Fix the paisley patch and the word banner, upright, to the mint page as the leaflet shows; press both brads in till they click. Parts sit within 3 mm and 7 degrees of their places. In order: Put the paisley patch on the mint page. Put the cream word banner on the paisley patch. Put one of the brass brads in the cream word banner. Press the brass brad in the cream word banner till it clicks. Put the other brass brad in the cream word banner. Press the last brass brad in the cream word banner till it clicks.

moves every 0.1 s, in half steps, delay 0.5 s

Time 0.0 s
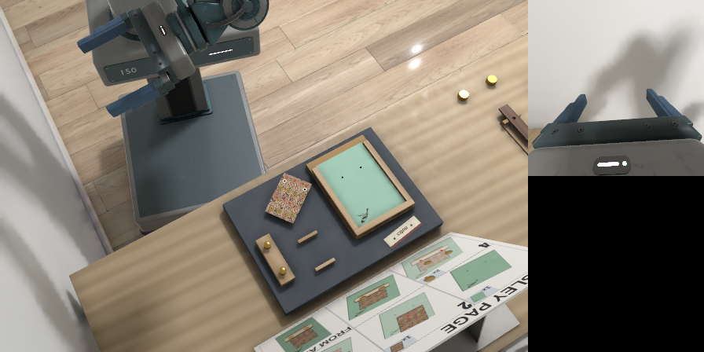C564 R430659362412516456455494589110e432590429

hold
R509506499502498496500
R522516497504494492500
R539528492507490485500
R554538489511486480480
R564546486513482476500
R570552485516480474480
R573556485517480476500
R573558485519480474500
R573558485519480474500
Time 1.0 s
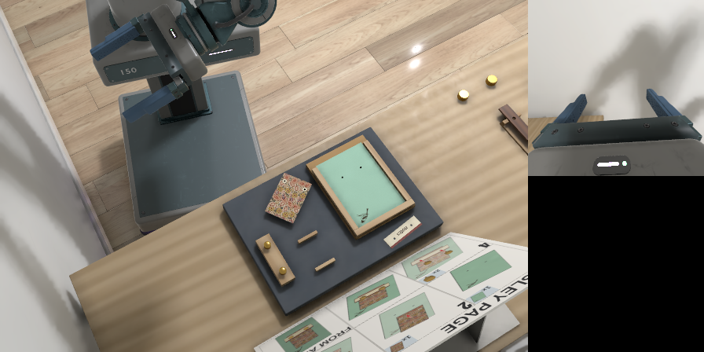C564 R436663361416525452450495586095e432590428

R573558485520480476500e499516457
R574562484521480478500
R573562482523480477500
R573564485523480477500
R573566485521480478500
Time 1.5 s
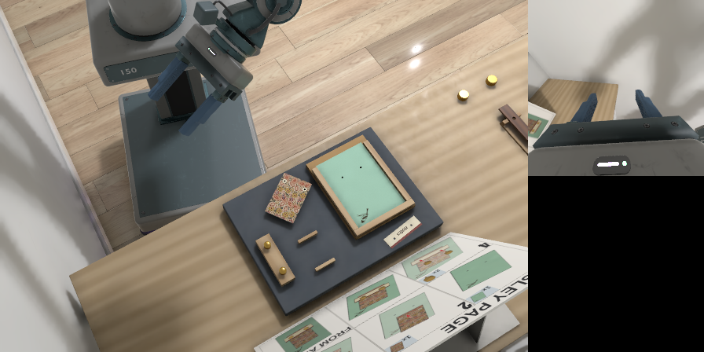C564 R455678357433550445434496575070e434592422

R574570484522480479500
R573572485525480480500e503546429
R571576486524480483500e503554424
R567584484524482483500
R557580487520484486500
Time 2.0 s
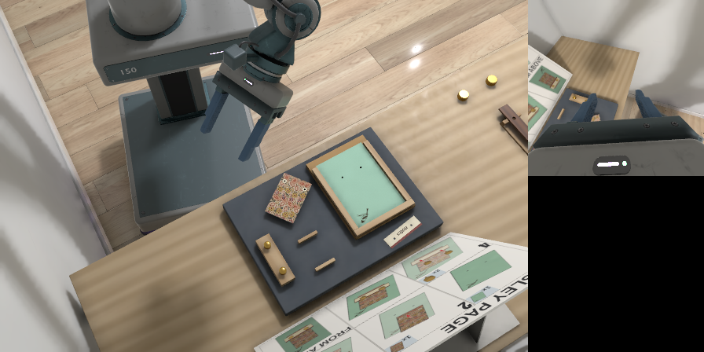C564 R475694353456573447421497561070e434598409

R540568491515488490500
R522550497508494494500
R509530499503498498500
R502514499
R500504500
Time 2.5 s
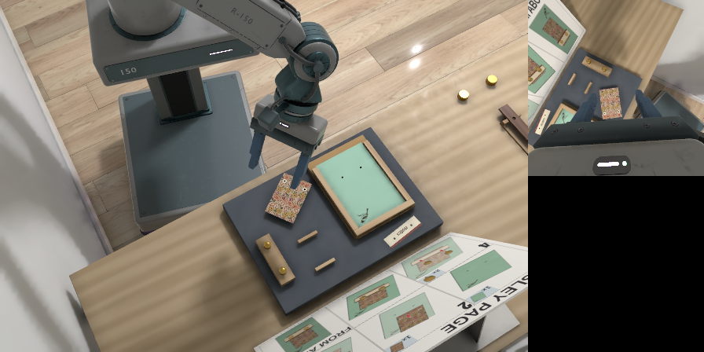C564 R494715349478589459412499547070e436611390

hold
hold
R498502501
R500518503
R501536504
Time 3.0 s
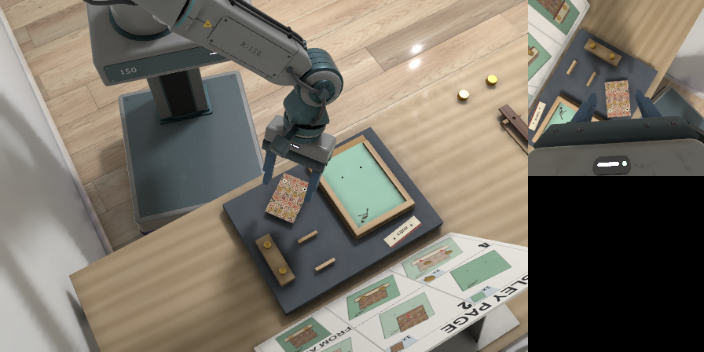C564 R498724348482591463410500543070e439619382

R501550504e511530477
R500552503
R498540501
R500524500
R500514500
R500508500
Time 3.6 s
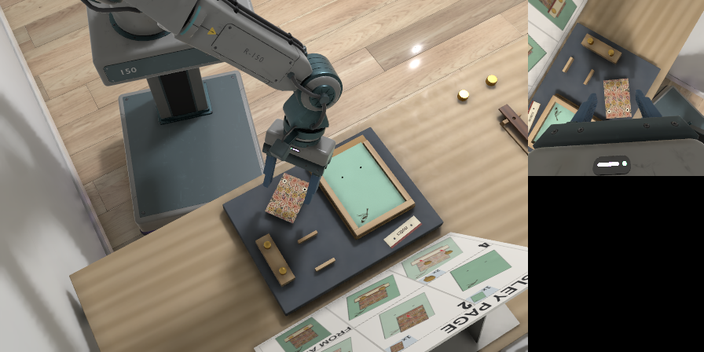C564 R498730349483591463410500543070e440621381

hold
hold
hold
R500500500500500500482
hold
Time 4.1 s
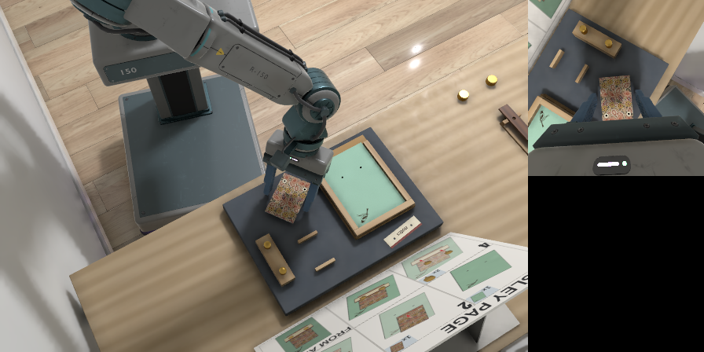C564 R498738349483591463410500543070e443627377

hold
hold
hold
R500500500500500500494
hold
hold
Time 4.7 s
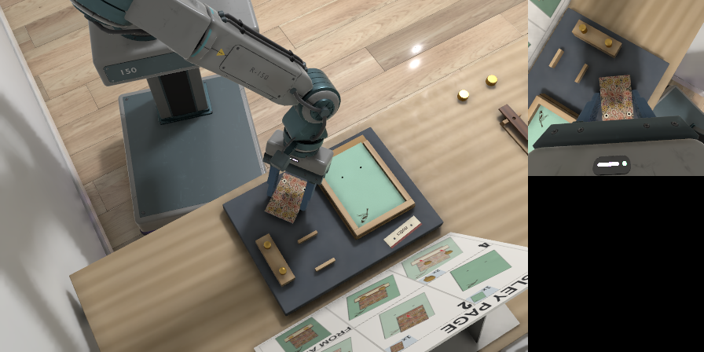C564 R498738350483591463410500543057e443627377

R500486500
R503474500500498500500
R512472504500490500500
R523480505500480500500
R535488507500472500500
R542492507500468500500
R545494508500466500500e505508497
R546494509500466500500e504510495
R543496509500466500500
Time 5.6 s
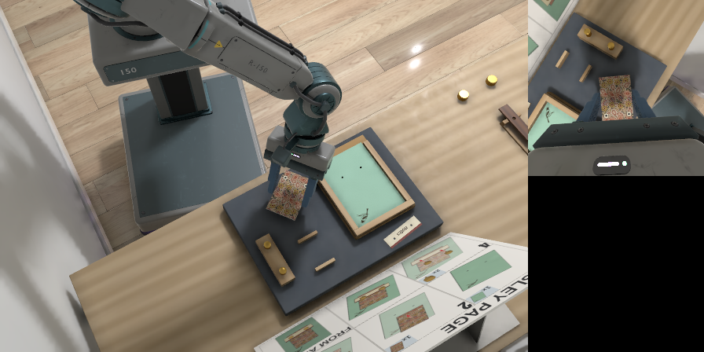C564 R499735350483591463409500542057e442624379

R546498509500466500500
R545500508500466500500
R545500508502466499500
R543498509502466499500
R543500509500466500500
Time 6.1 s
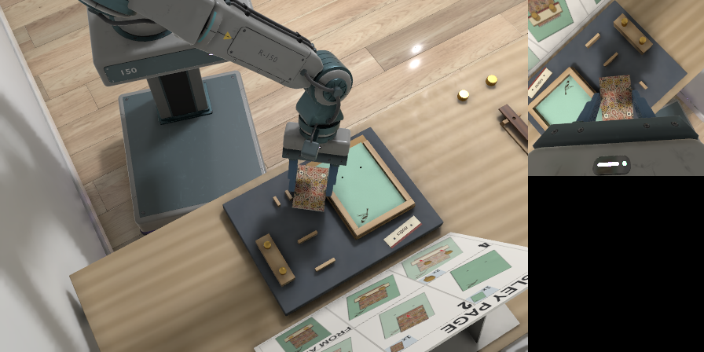C564 R510732352495591460401500512057e444625379

R543502509500464500500e506516488
R543504509500466500500e505520487
R536504506500472500500
R529506506500478500500
R518504504500486500500
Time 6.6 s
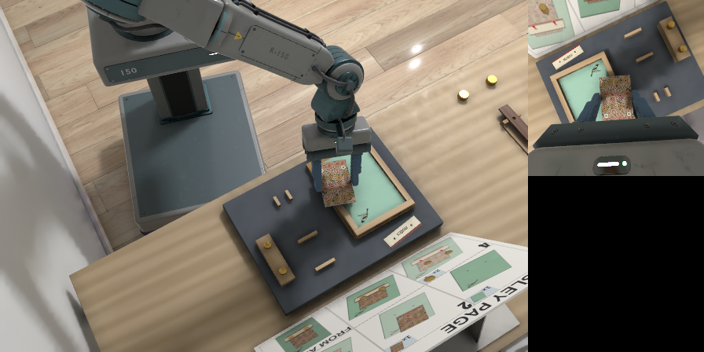C564 R522731354508592460402500480057e446627378

R508506501500492500500
R503506500
R500506500
R500504500
hold
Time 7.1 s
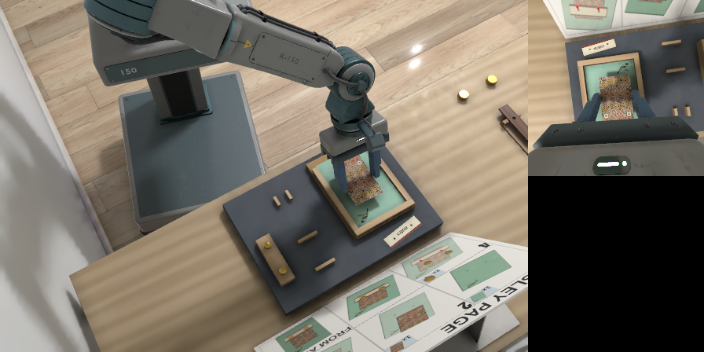C564 R532732356518591464410500456057e448631376

hold
hold
R500504500
R500508500500500497500
R500512500
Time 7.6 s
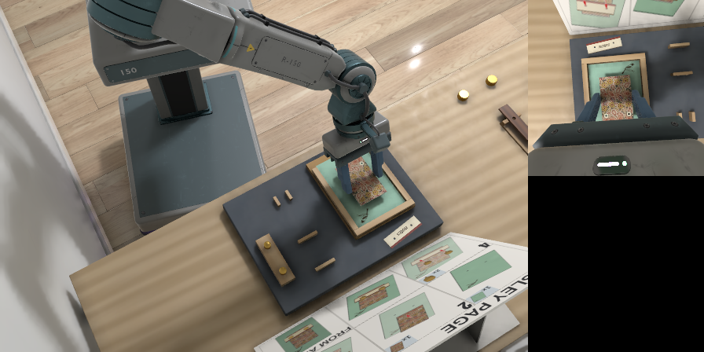C564 R534734356520591465413500451057e449632375

R500512500
R500508500
R500504500
hold
R500502500
hold
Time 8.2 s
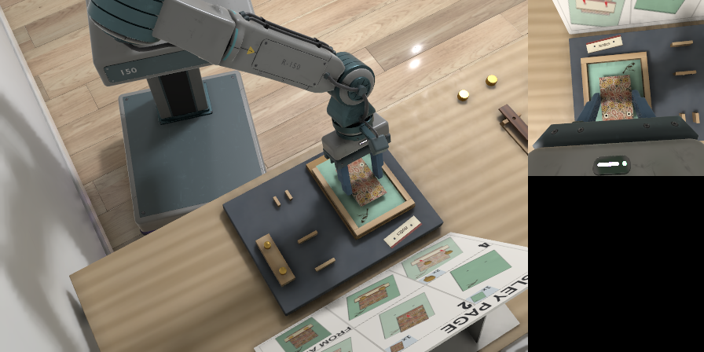C564 R534735356521591465413501451057e449633375

hold
R500500500
R500498500500500500510
R500498500500500500509
hold
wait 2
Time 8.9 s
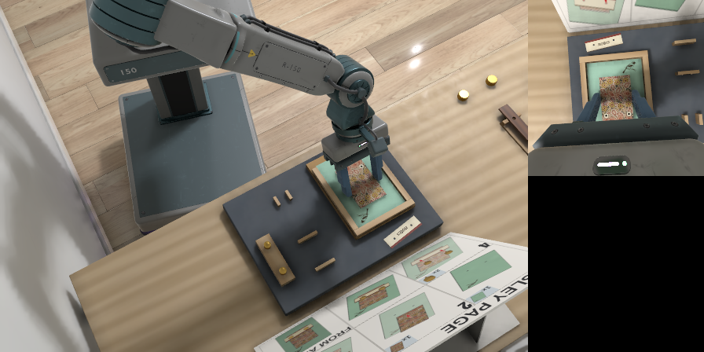C564 R534737356521591465413501451057e450634374

hold
R500488500
R500476497
R513474484498496501500
R527480466497494500511e503512493
R540488449496492498500e510526486
R546494440496490498511e517534486
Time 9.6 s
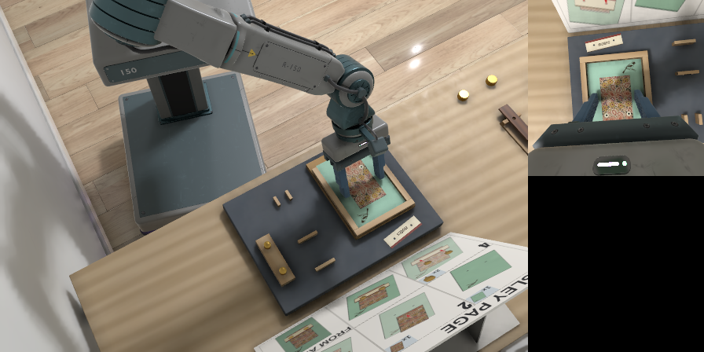C564 R534736356521591465413501451066e450634374

R551498437496488498500e524538485
R552502439495488496500e524542485
R543506447493490497500
R533508460496492498500
R520508476
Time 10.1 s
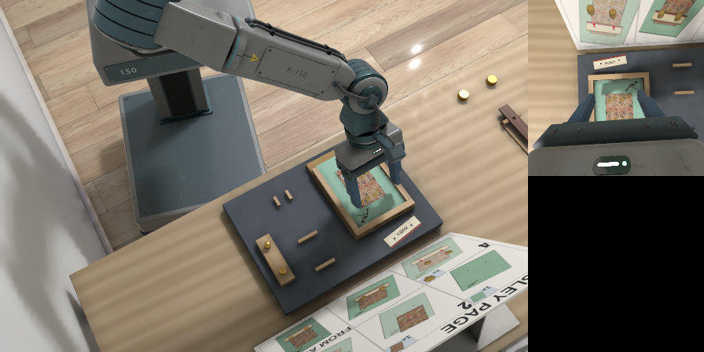C564 R540731348523590464415500447088e450635374

R509508489499498498500
hold
hold
R499500498
hold
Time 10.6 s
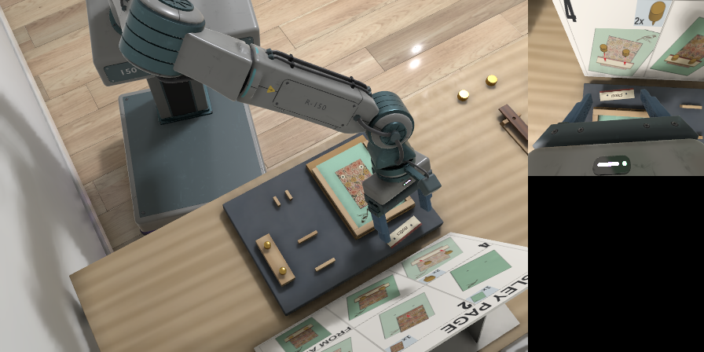C564 R552732334528589463421500439088e456645370

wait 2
R500510500
R500522497500498500500
R499528496
R500526497
R500516500499500498500
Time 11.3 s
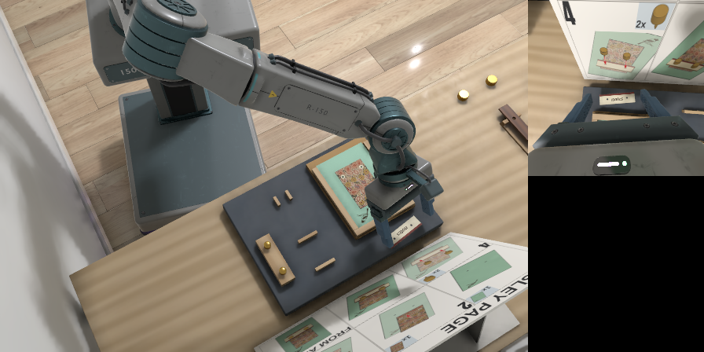C564 R553733333528588463421500439088e457647370

R500508500
R499504498
hold
hold
R499502498500500503482
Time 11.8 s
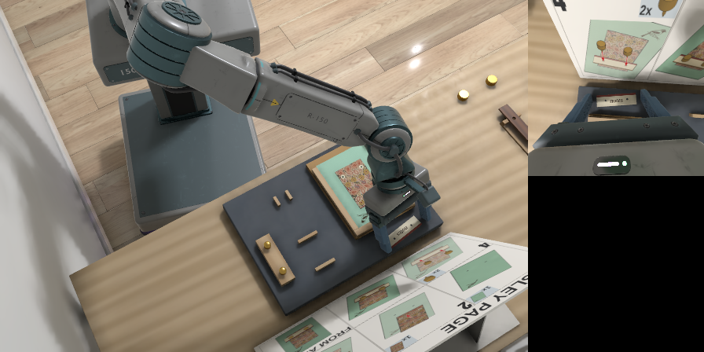C564 R553739332529588463421500438088e458649369

hold
hold
hold
R499502498500500500494
hold
hold
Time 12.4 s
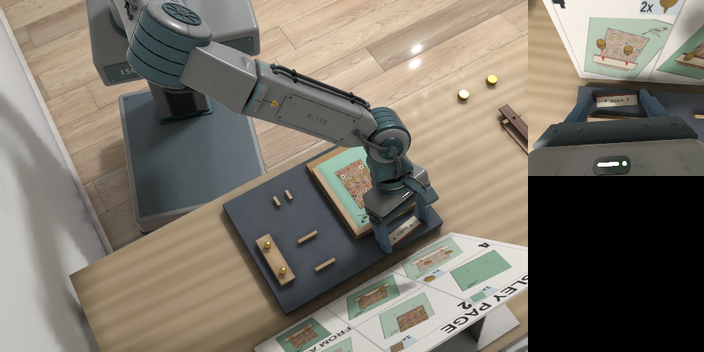C564 R553739333530588463421501438086e458650369

R499488498
R497474502498502501500e492486503
R485464520500504500500e482470506
R470464541500506500500e474454511
R455470561500508500500e469440519
R444478577500510500500e470436524
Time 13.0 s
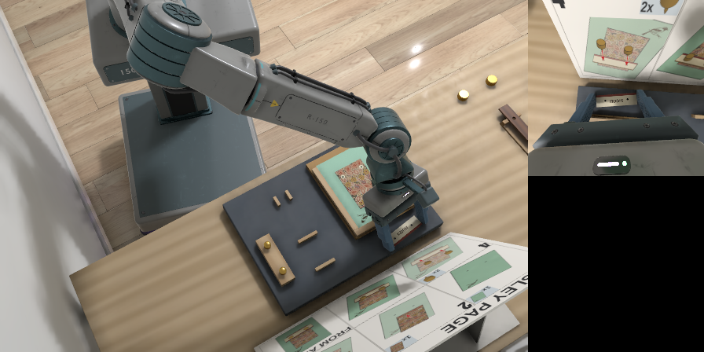C564 R553739332530588463422500438075e458650369

R439488583500512500500e471440525
R439494583501512502500e476450525
R449504570501510502500
R459510553500508500500
R474514533
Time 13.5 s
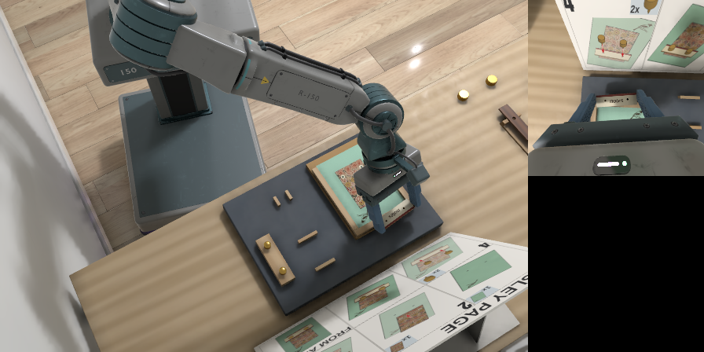C564 R548732338528588462420500441075e453640372

R489512515501502502500
R498510504
R498508501
hold
R500500500
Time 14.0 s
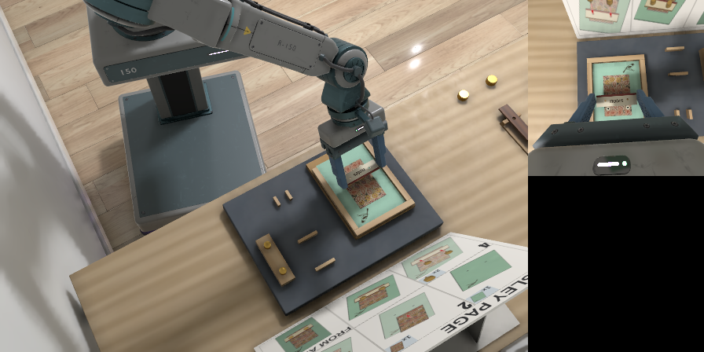C564 R533730358524588459414500449075e448628378

hold
hold
hold
R500504503502500499500
R500510503
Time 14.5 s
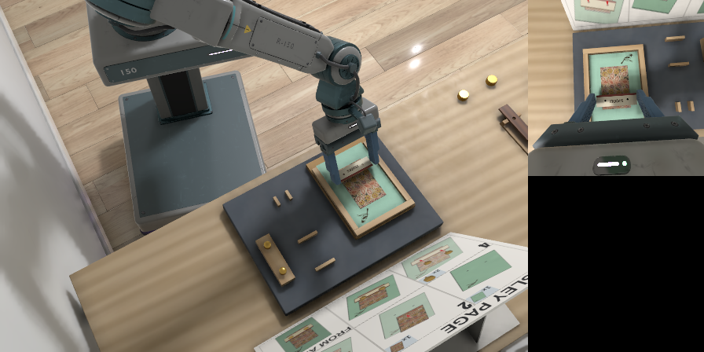C564 R531733362523588459413499450075e448628378

R498512501
R498512501
R501508502
R501506502
hold
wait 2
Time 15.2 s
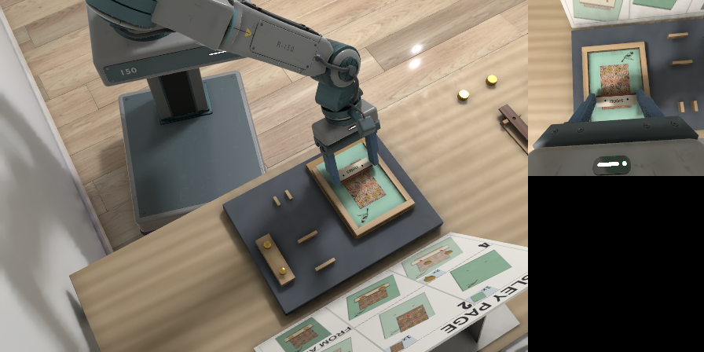C564 R531735362523589460413500450075e449629377

R500500500502500499510
R500500500500500497506
hold
R500500500500500500500
hold
hold
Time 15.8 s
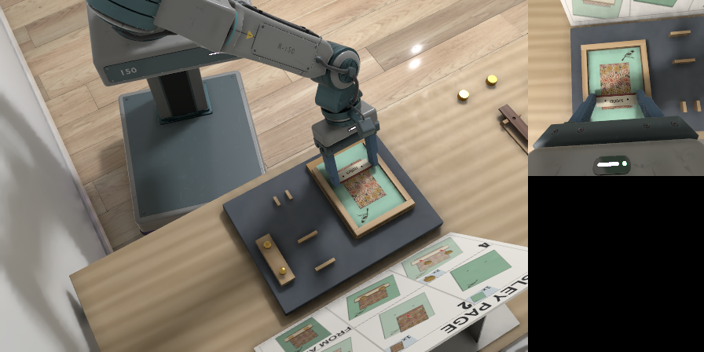C564 R531736362523589460413500450075e449630377

R500488500
R498476497
R481474484e472484502
R460480465500500500473e456486500
R441486448e443484499
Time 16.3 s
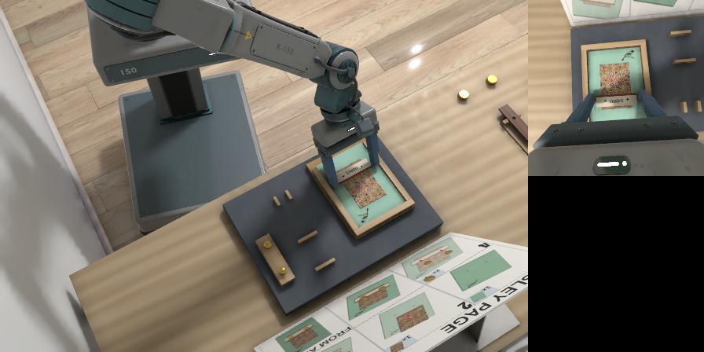C564 R531736362524588460413501450081e449630377

R434488441500500500460e437486501
R429490438498500501473e437488501
R429494438
R429496438501500502500
R428498436
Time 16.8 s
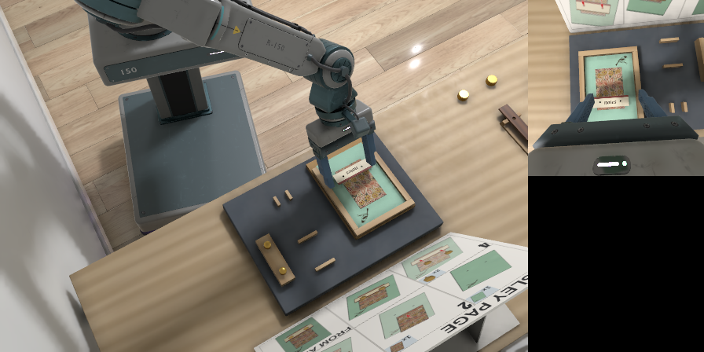C564 R528732360524588460413501450081e443627377

R428500436e441502500
R430502439e443508499
R440502447
R454504459
R473506475
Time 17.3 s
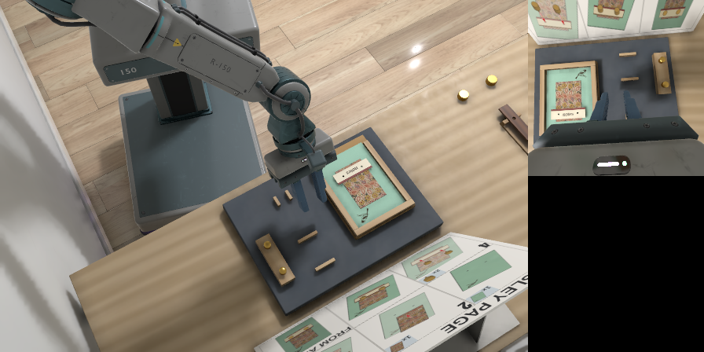C564 R508729342524588460413500450027e427623378

R485508486
R494508495
R499506498
hold
hold
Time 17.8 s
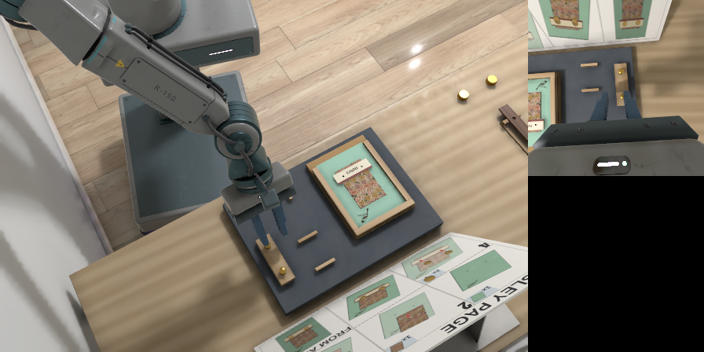C564 R492730328524588460413500450027e414624378

hold
R501508502498498501500
R504518502
R504520502
R500516500
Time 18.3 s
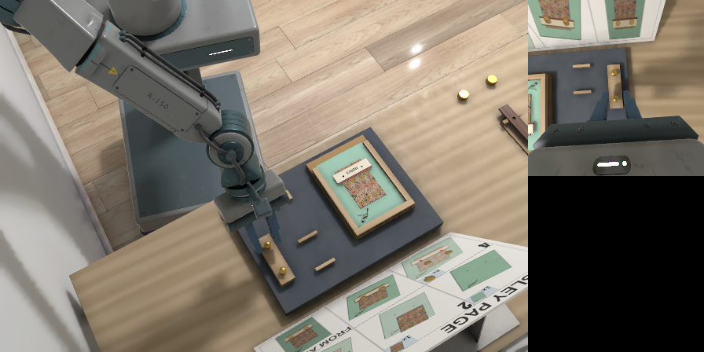C564 R490731326524588460413500450027e413626377

R498512501
hold
hold
R500500500
R500500500499500498473
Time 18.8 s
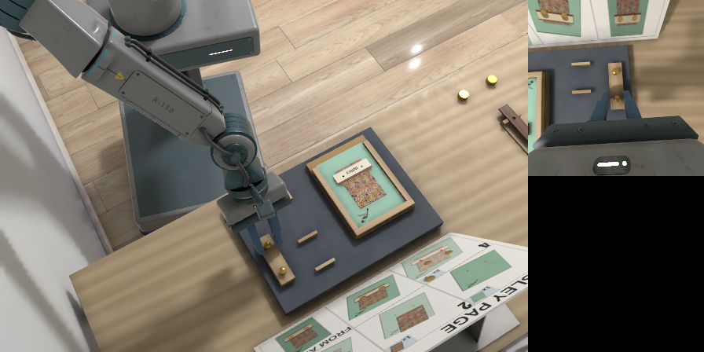C564 R490735326523588459414499449027e414627376

hold
hold
hold
hold
hold
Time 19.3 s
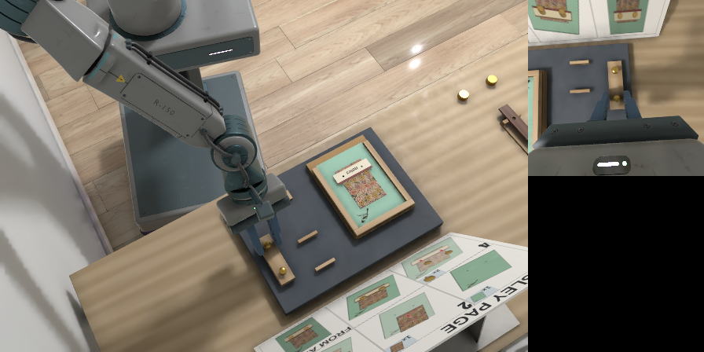C564 R490736326524588459414500449026e415628376

R500484500
R504468502e494484512
R523466518500496500500
R543476536500492500500
R563486554501488502500
R573490566503486500500
R579492569502486499500e545500498
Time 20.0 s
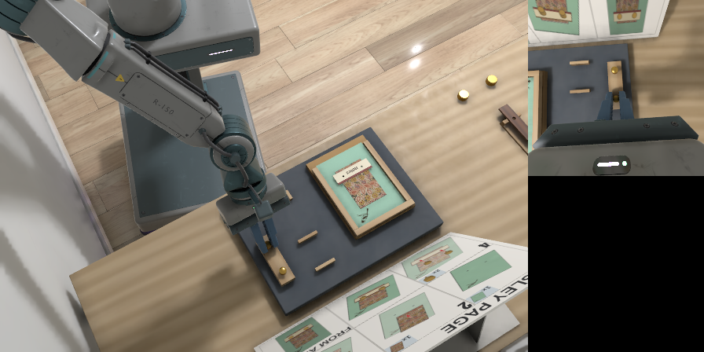C564 R490736326524588459414500449011e414627376

R580494568500486500500e547504496
R580496568500486500500e552504497
R579498569500486500500e555504498
R579500569500486500500e558508498
R576502566502486499500e558512498
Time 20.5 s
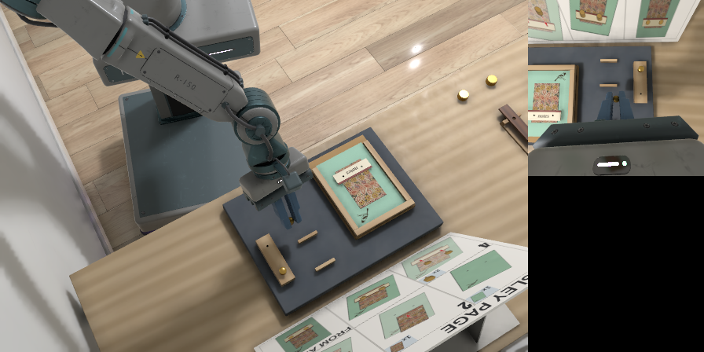C564 R503729337527588462418500443011e421623378

R565504557502488499500e550512499
R551504545500490500500e542512500
R532506528
R516506516
R503506505
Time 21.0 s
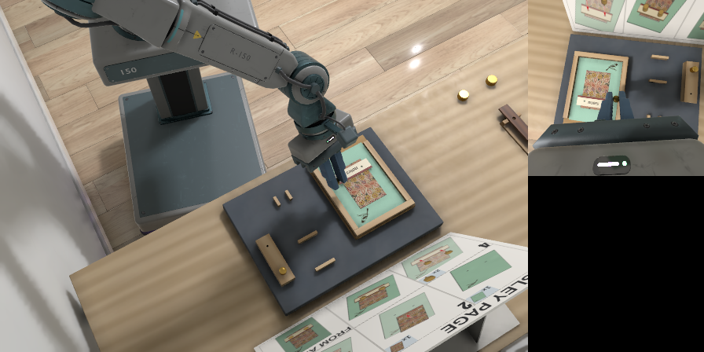C564 R522728353531588465425500433011e435624378

R501506502
R500504500500498500500
hold
hold
R500500500
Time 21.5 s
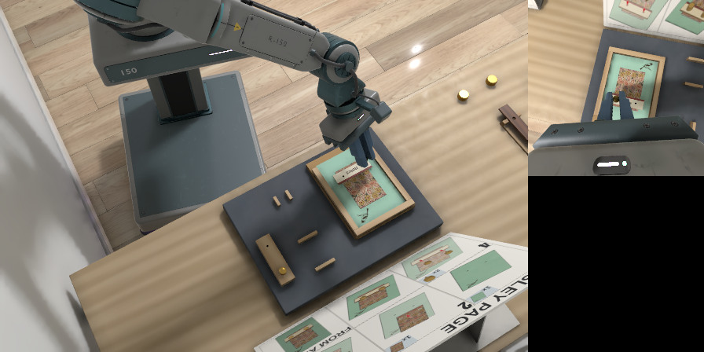C564 R536729365534589468431500427011e445627378

hold
hold
hold
R497504500
R497508500
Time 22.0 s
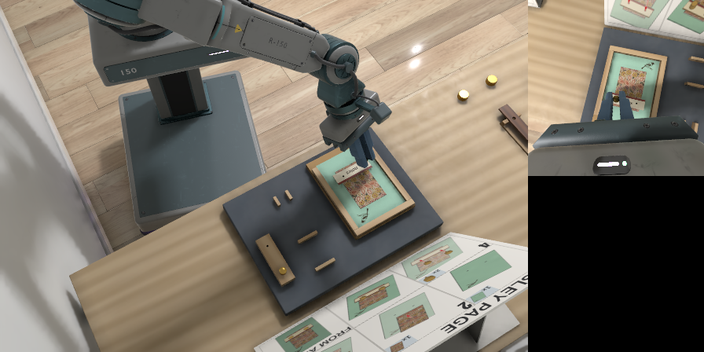C564 R536730366534589468432500427011e445628377

R497512500
R498512501
R500510500
R500508500
R500508500
R498508501
hold
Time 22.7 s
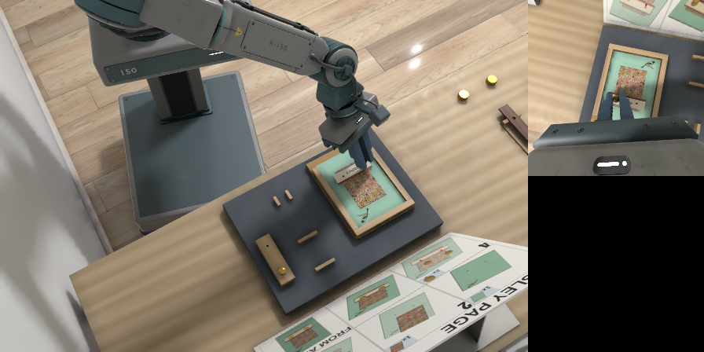C564 R535732366534589468432500427011e445628377

hold
hold
R500500500500500500510
R500500500500500500507
hold
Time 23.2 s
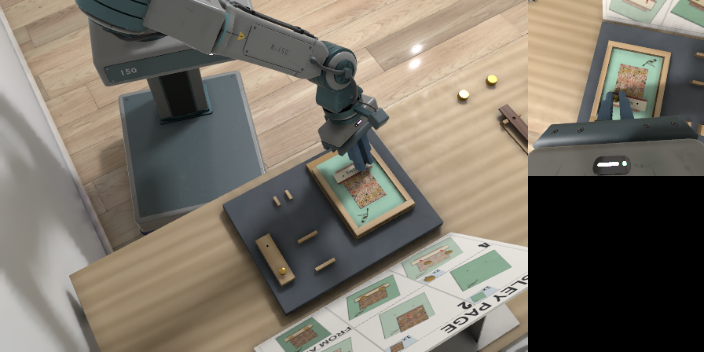C564 R535734366534589468432500427011e446630376

hold
R500492500
R500482500
R497480495
R490490483
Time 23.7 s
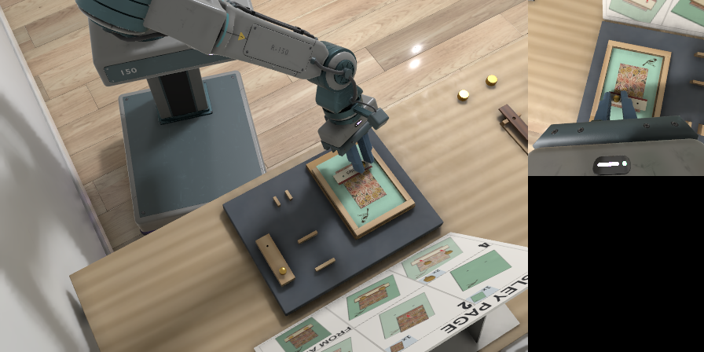C564 R535734366534589468432500427018e446630376

R491504480
R495514489
R499518498e501516487
R498522501
R500526500
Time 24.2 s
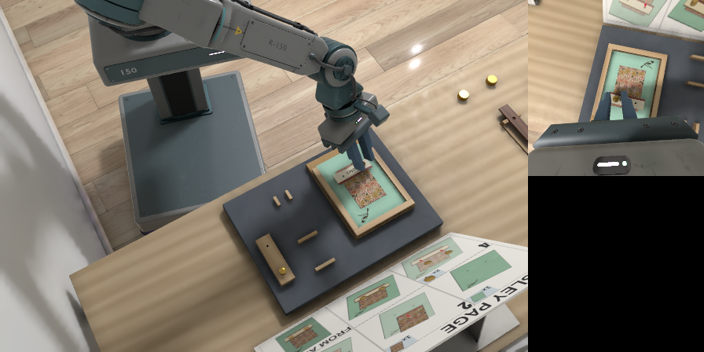C564 R535732365534589468432500427018e445628377

R500526500
R500516500
R500496500
R500486500
hold
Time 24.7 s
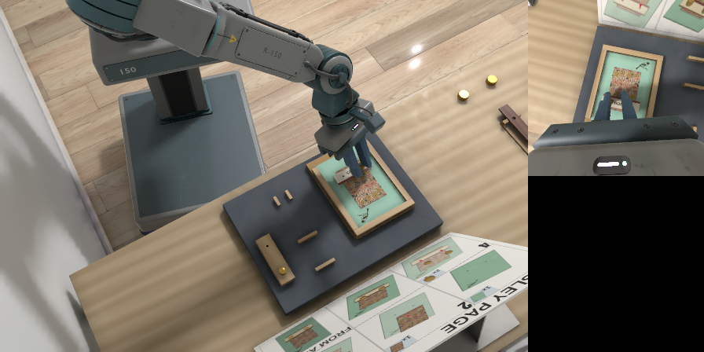C564 R534733363535588468432500427017e444629375

R498494501
hold
hold
R487494485500502500500
R473488465499506498500
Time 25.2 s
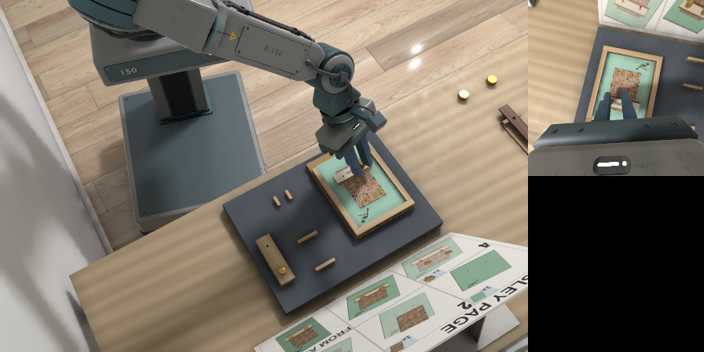C564 R534731363534588468432500427018e443628376

R457488442499510498500e459494497
R445490429499512498505e452498495
R437494417499514498500e448498495
R432496411499516498504e449500497
R431498409497516500500e452506495
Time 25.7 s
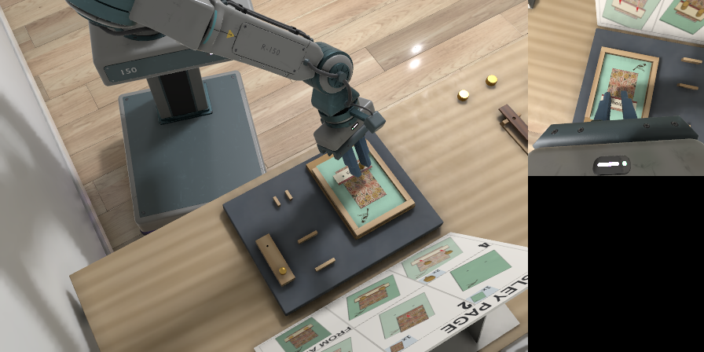C564 R532730361534588468431500428018e443627377

R431500409497514500500
R429502410499514498500
R430504412499516498500
R442506426497514500500
R456508441498510501500e476518490
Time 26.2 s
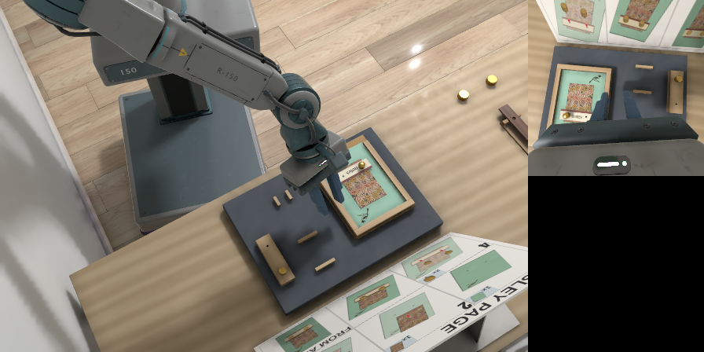C564 R516728340531588463422500437027e430626376

R472506464500506500500
R483506480
R495506493
R502506499
R500504500
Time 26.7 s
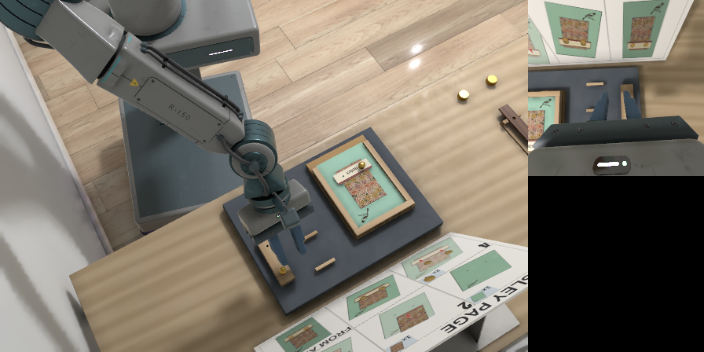C564 R501729319527587458415500447027e419629374

R500502500
hold
hold
R500508500
R501516502497502500500
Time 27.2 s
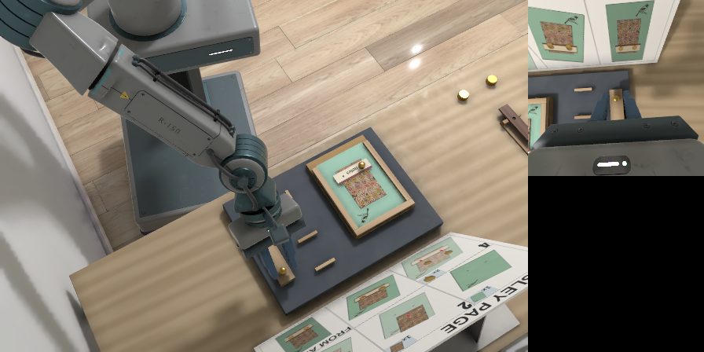C564 R497731314526587457414500449027e417632373

R501520502
R500516500
R500512500
hold
hold
R500500500
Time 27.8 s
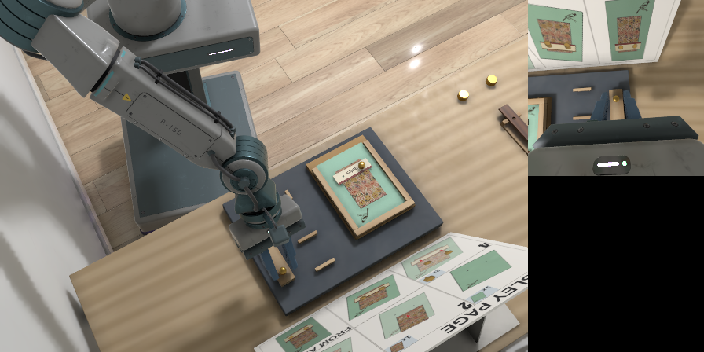C564 R497733314525586456414500450027e418632372

R500500500500500500473
hold
hold
hold
hold
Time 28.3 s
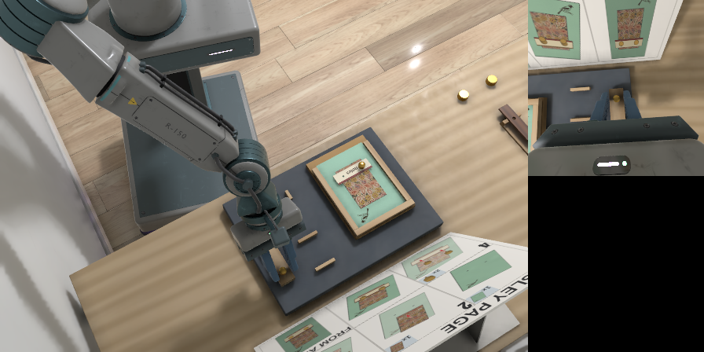C564 R497736314525586456413500450027e419634371

hold
R500484500
R502468503
R513468522500496500500e496480512
R527478545500494500500e505482511
R538484561500490500500
R548488574501488502500
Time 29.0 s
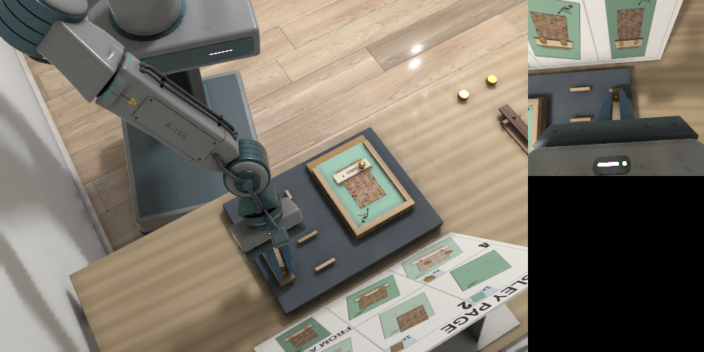C564 R497736314525586456413500450011e419634371

R552492581501488502500
R552496581502488499500
R552496581502488499500e529490506
R551496579500488500500e531494505
R551500579500488500500e535496505
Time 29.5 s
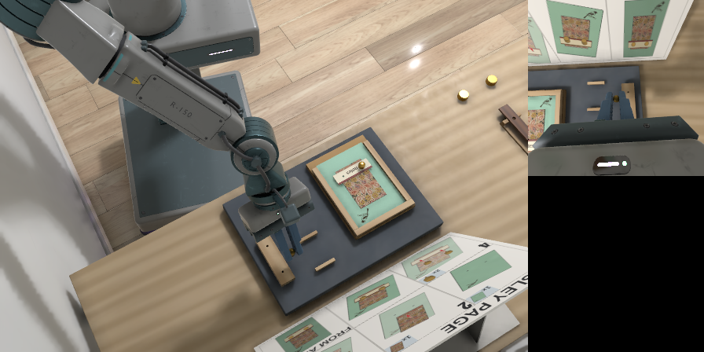C564 R502729322527586457416500446011e420628375

R551502579500488500500e538498505
R543504568500490500500
R531504551502492499500
R520506532502494499500
R512506516
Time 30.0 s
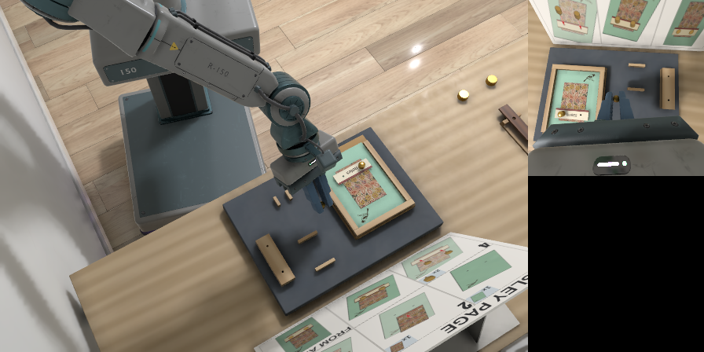C564 R514728342531586461422500438011e428624377

R505506507
R501506502
hold
R500502500
hold
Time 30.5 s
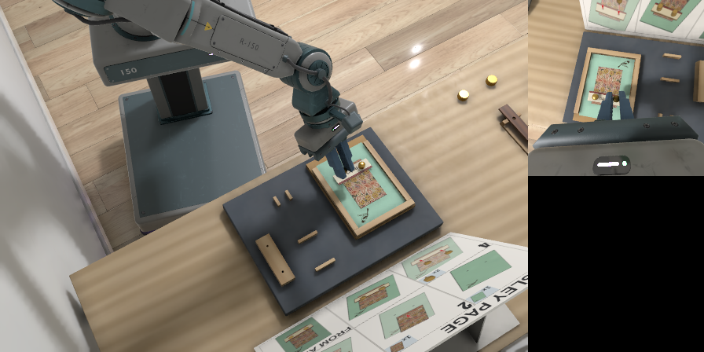C564 R526729360535586464428500431011e436624378

hold
hold
R499502498
R497506500
R498510501
R498512501
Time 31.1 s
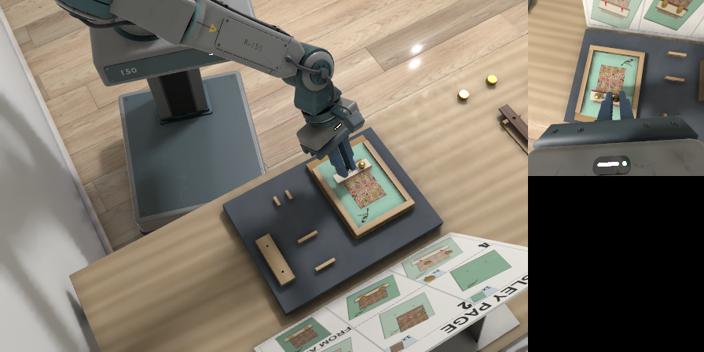C564 R526730360535587464428500431011e437625378

R500512500
R500510500
R500508500
R498508501
R500506500
R500504500
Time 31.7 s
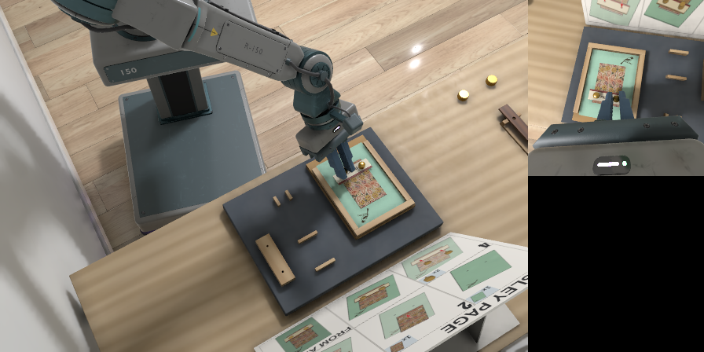C564 R526732361535587464428500431011e438626377

hold
hold
R500500500500500500510
R500500500500500500507
R500498500
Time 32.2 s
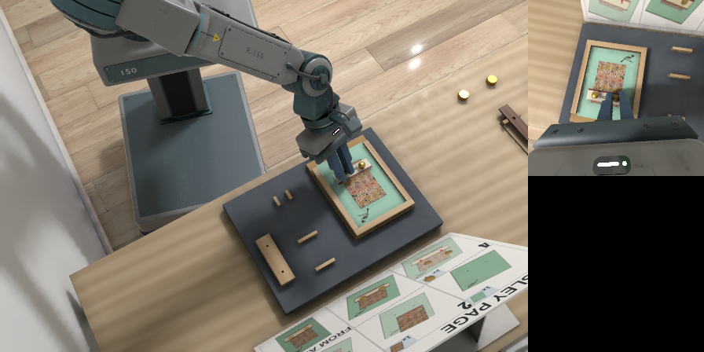C564 R526734361535587464428500431011e438628376

R500486500
R499478498
R493484490e487492502
R489496481e485502496
R491508484e491508494
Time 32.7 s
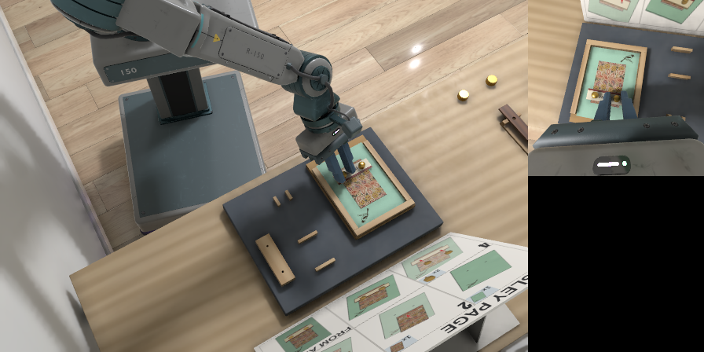C564 R526734361535587464428500431018e439628376

R495516493e500512493
R500520500e505514489
R498524501e506516488
R498526501e506516491
R500522500e505514494
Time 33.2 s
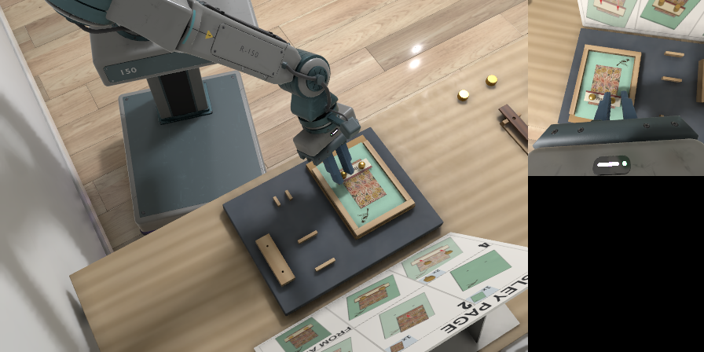C564 R525732358535587464428500431018e436626377

R500506500e503500500
R500490500e501488509
R500486500e500486510
R498488501e499492506
hold
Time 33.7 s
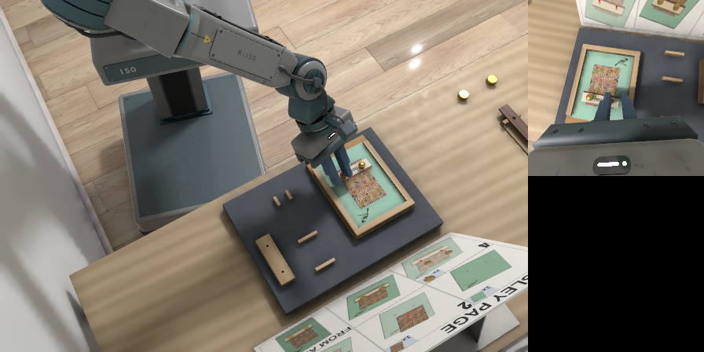C564 R524733358536586463428501430018e436627375

R500500500
R500498500500500500509
R500482500
R498464501500500500540
R496444505500500500540
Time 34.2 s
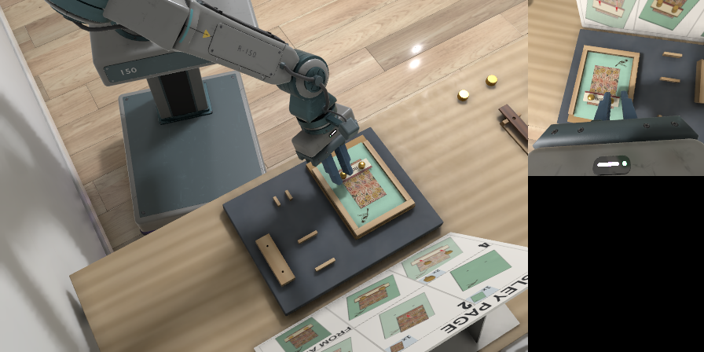C564 R524731358535586464428500431018e436626377

R491432509500500500513e477456536
R488420514e468452542
R486418515e466454546
R488432514
R490452510
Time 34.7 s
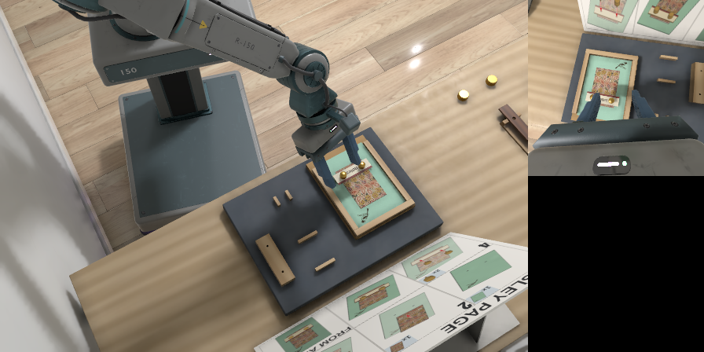C564 R524726358535587464428500431067e435623379

R495472506
R497486502
R498494501
hold
hold
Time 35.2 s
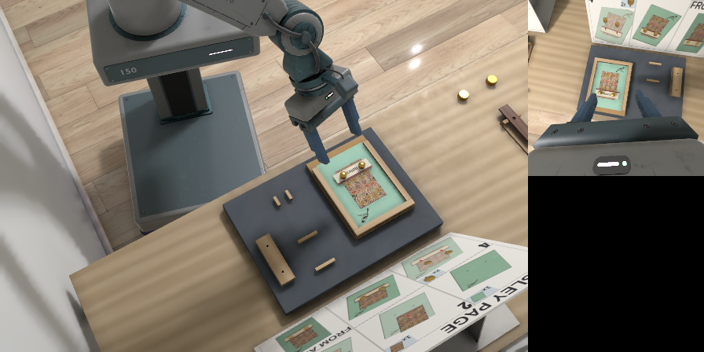C564 R521707361535586464428500431070e427611390

hold
hold
hold
hold
hold
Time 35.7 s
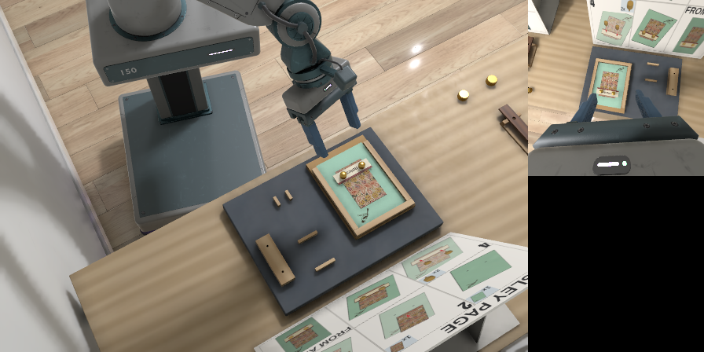C564 R520704362535586464428500431070e425608393

hold
hold
hold
hold
hold
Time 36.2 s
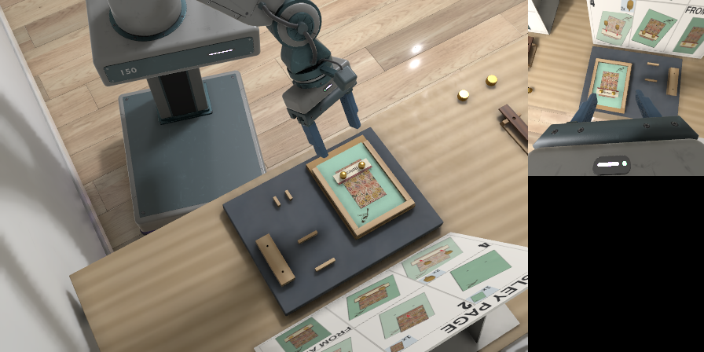C564 R520704362535586464428500431070e425608393

done
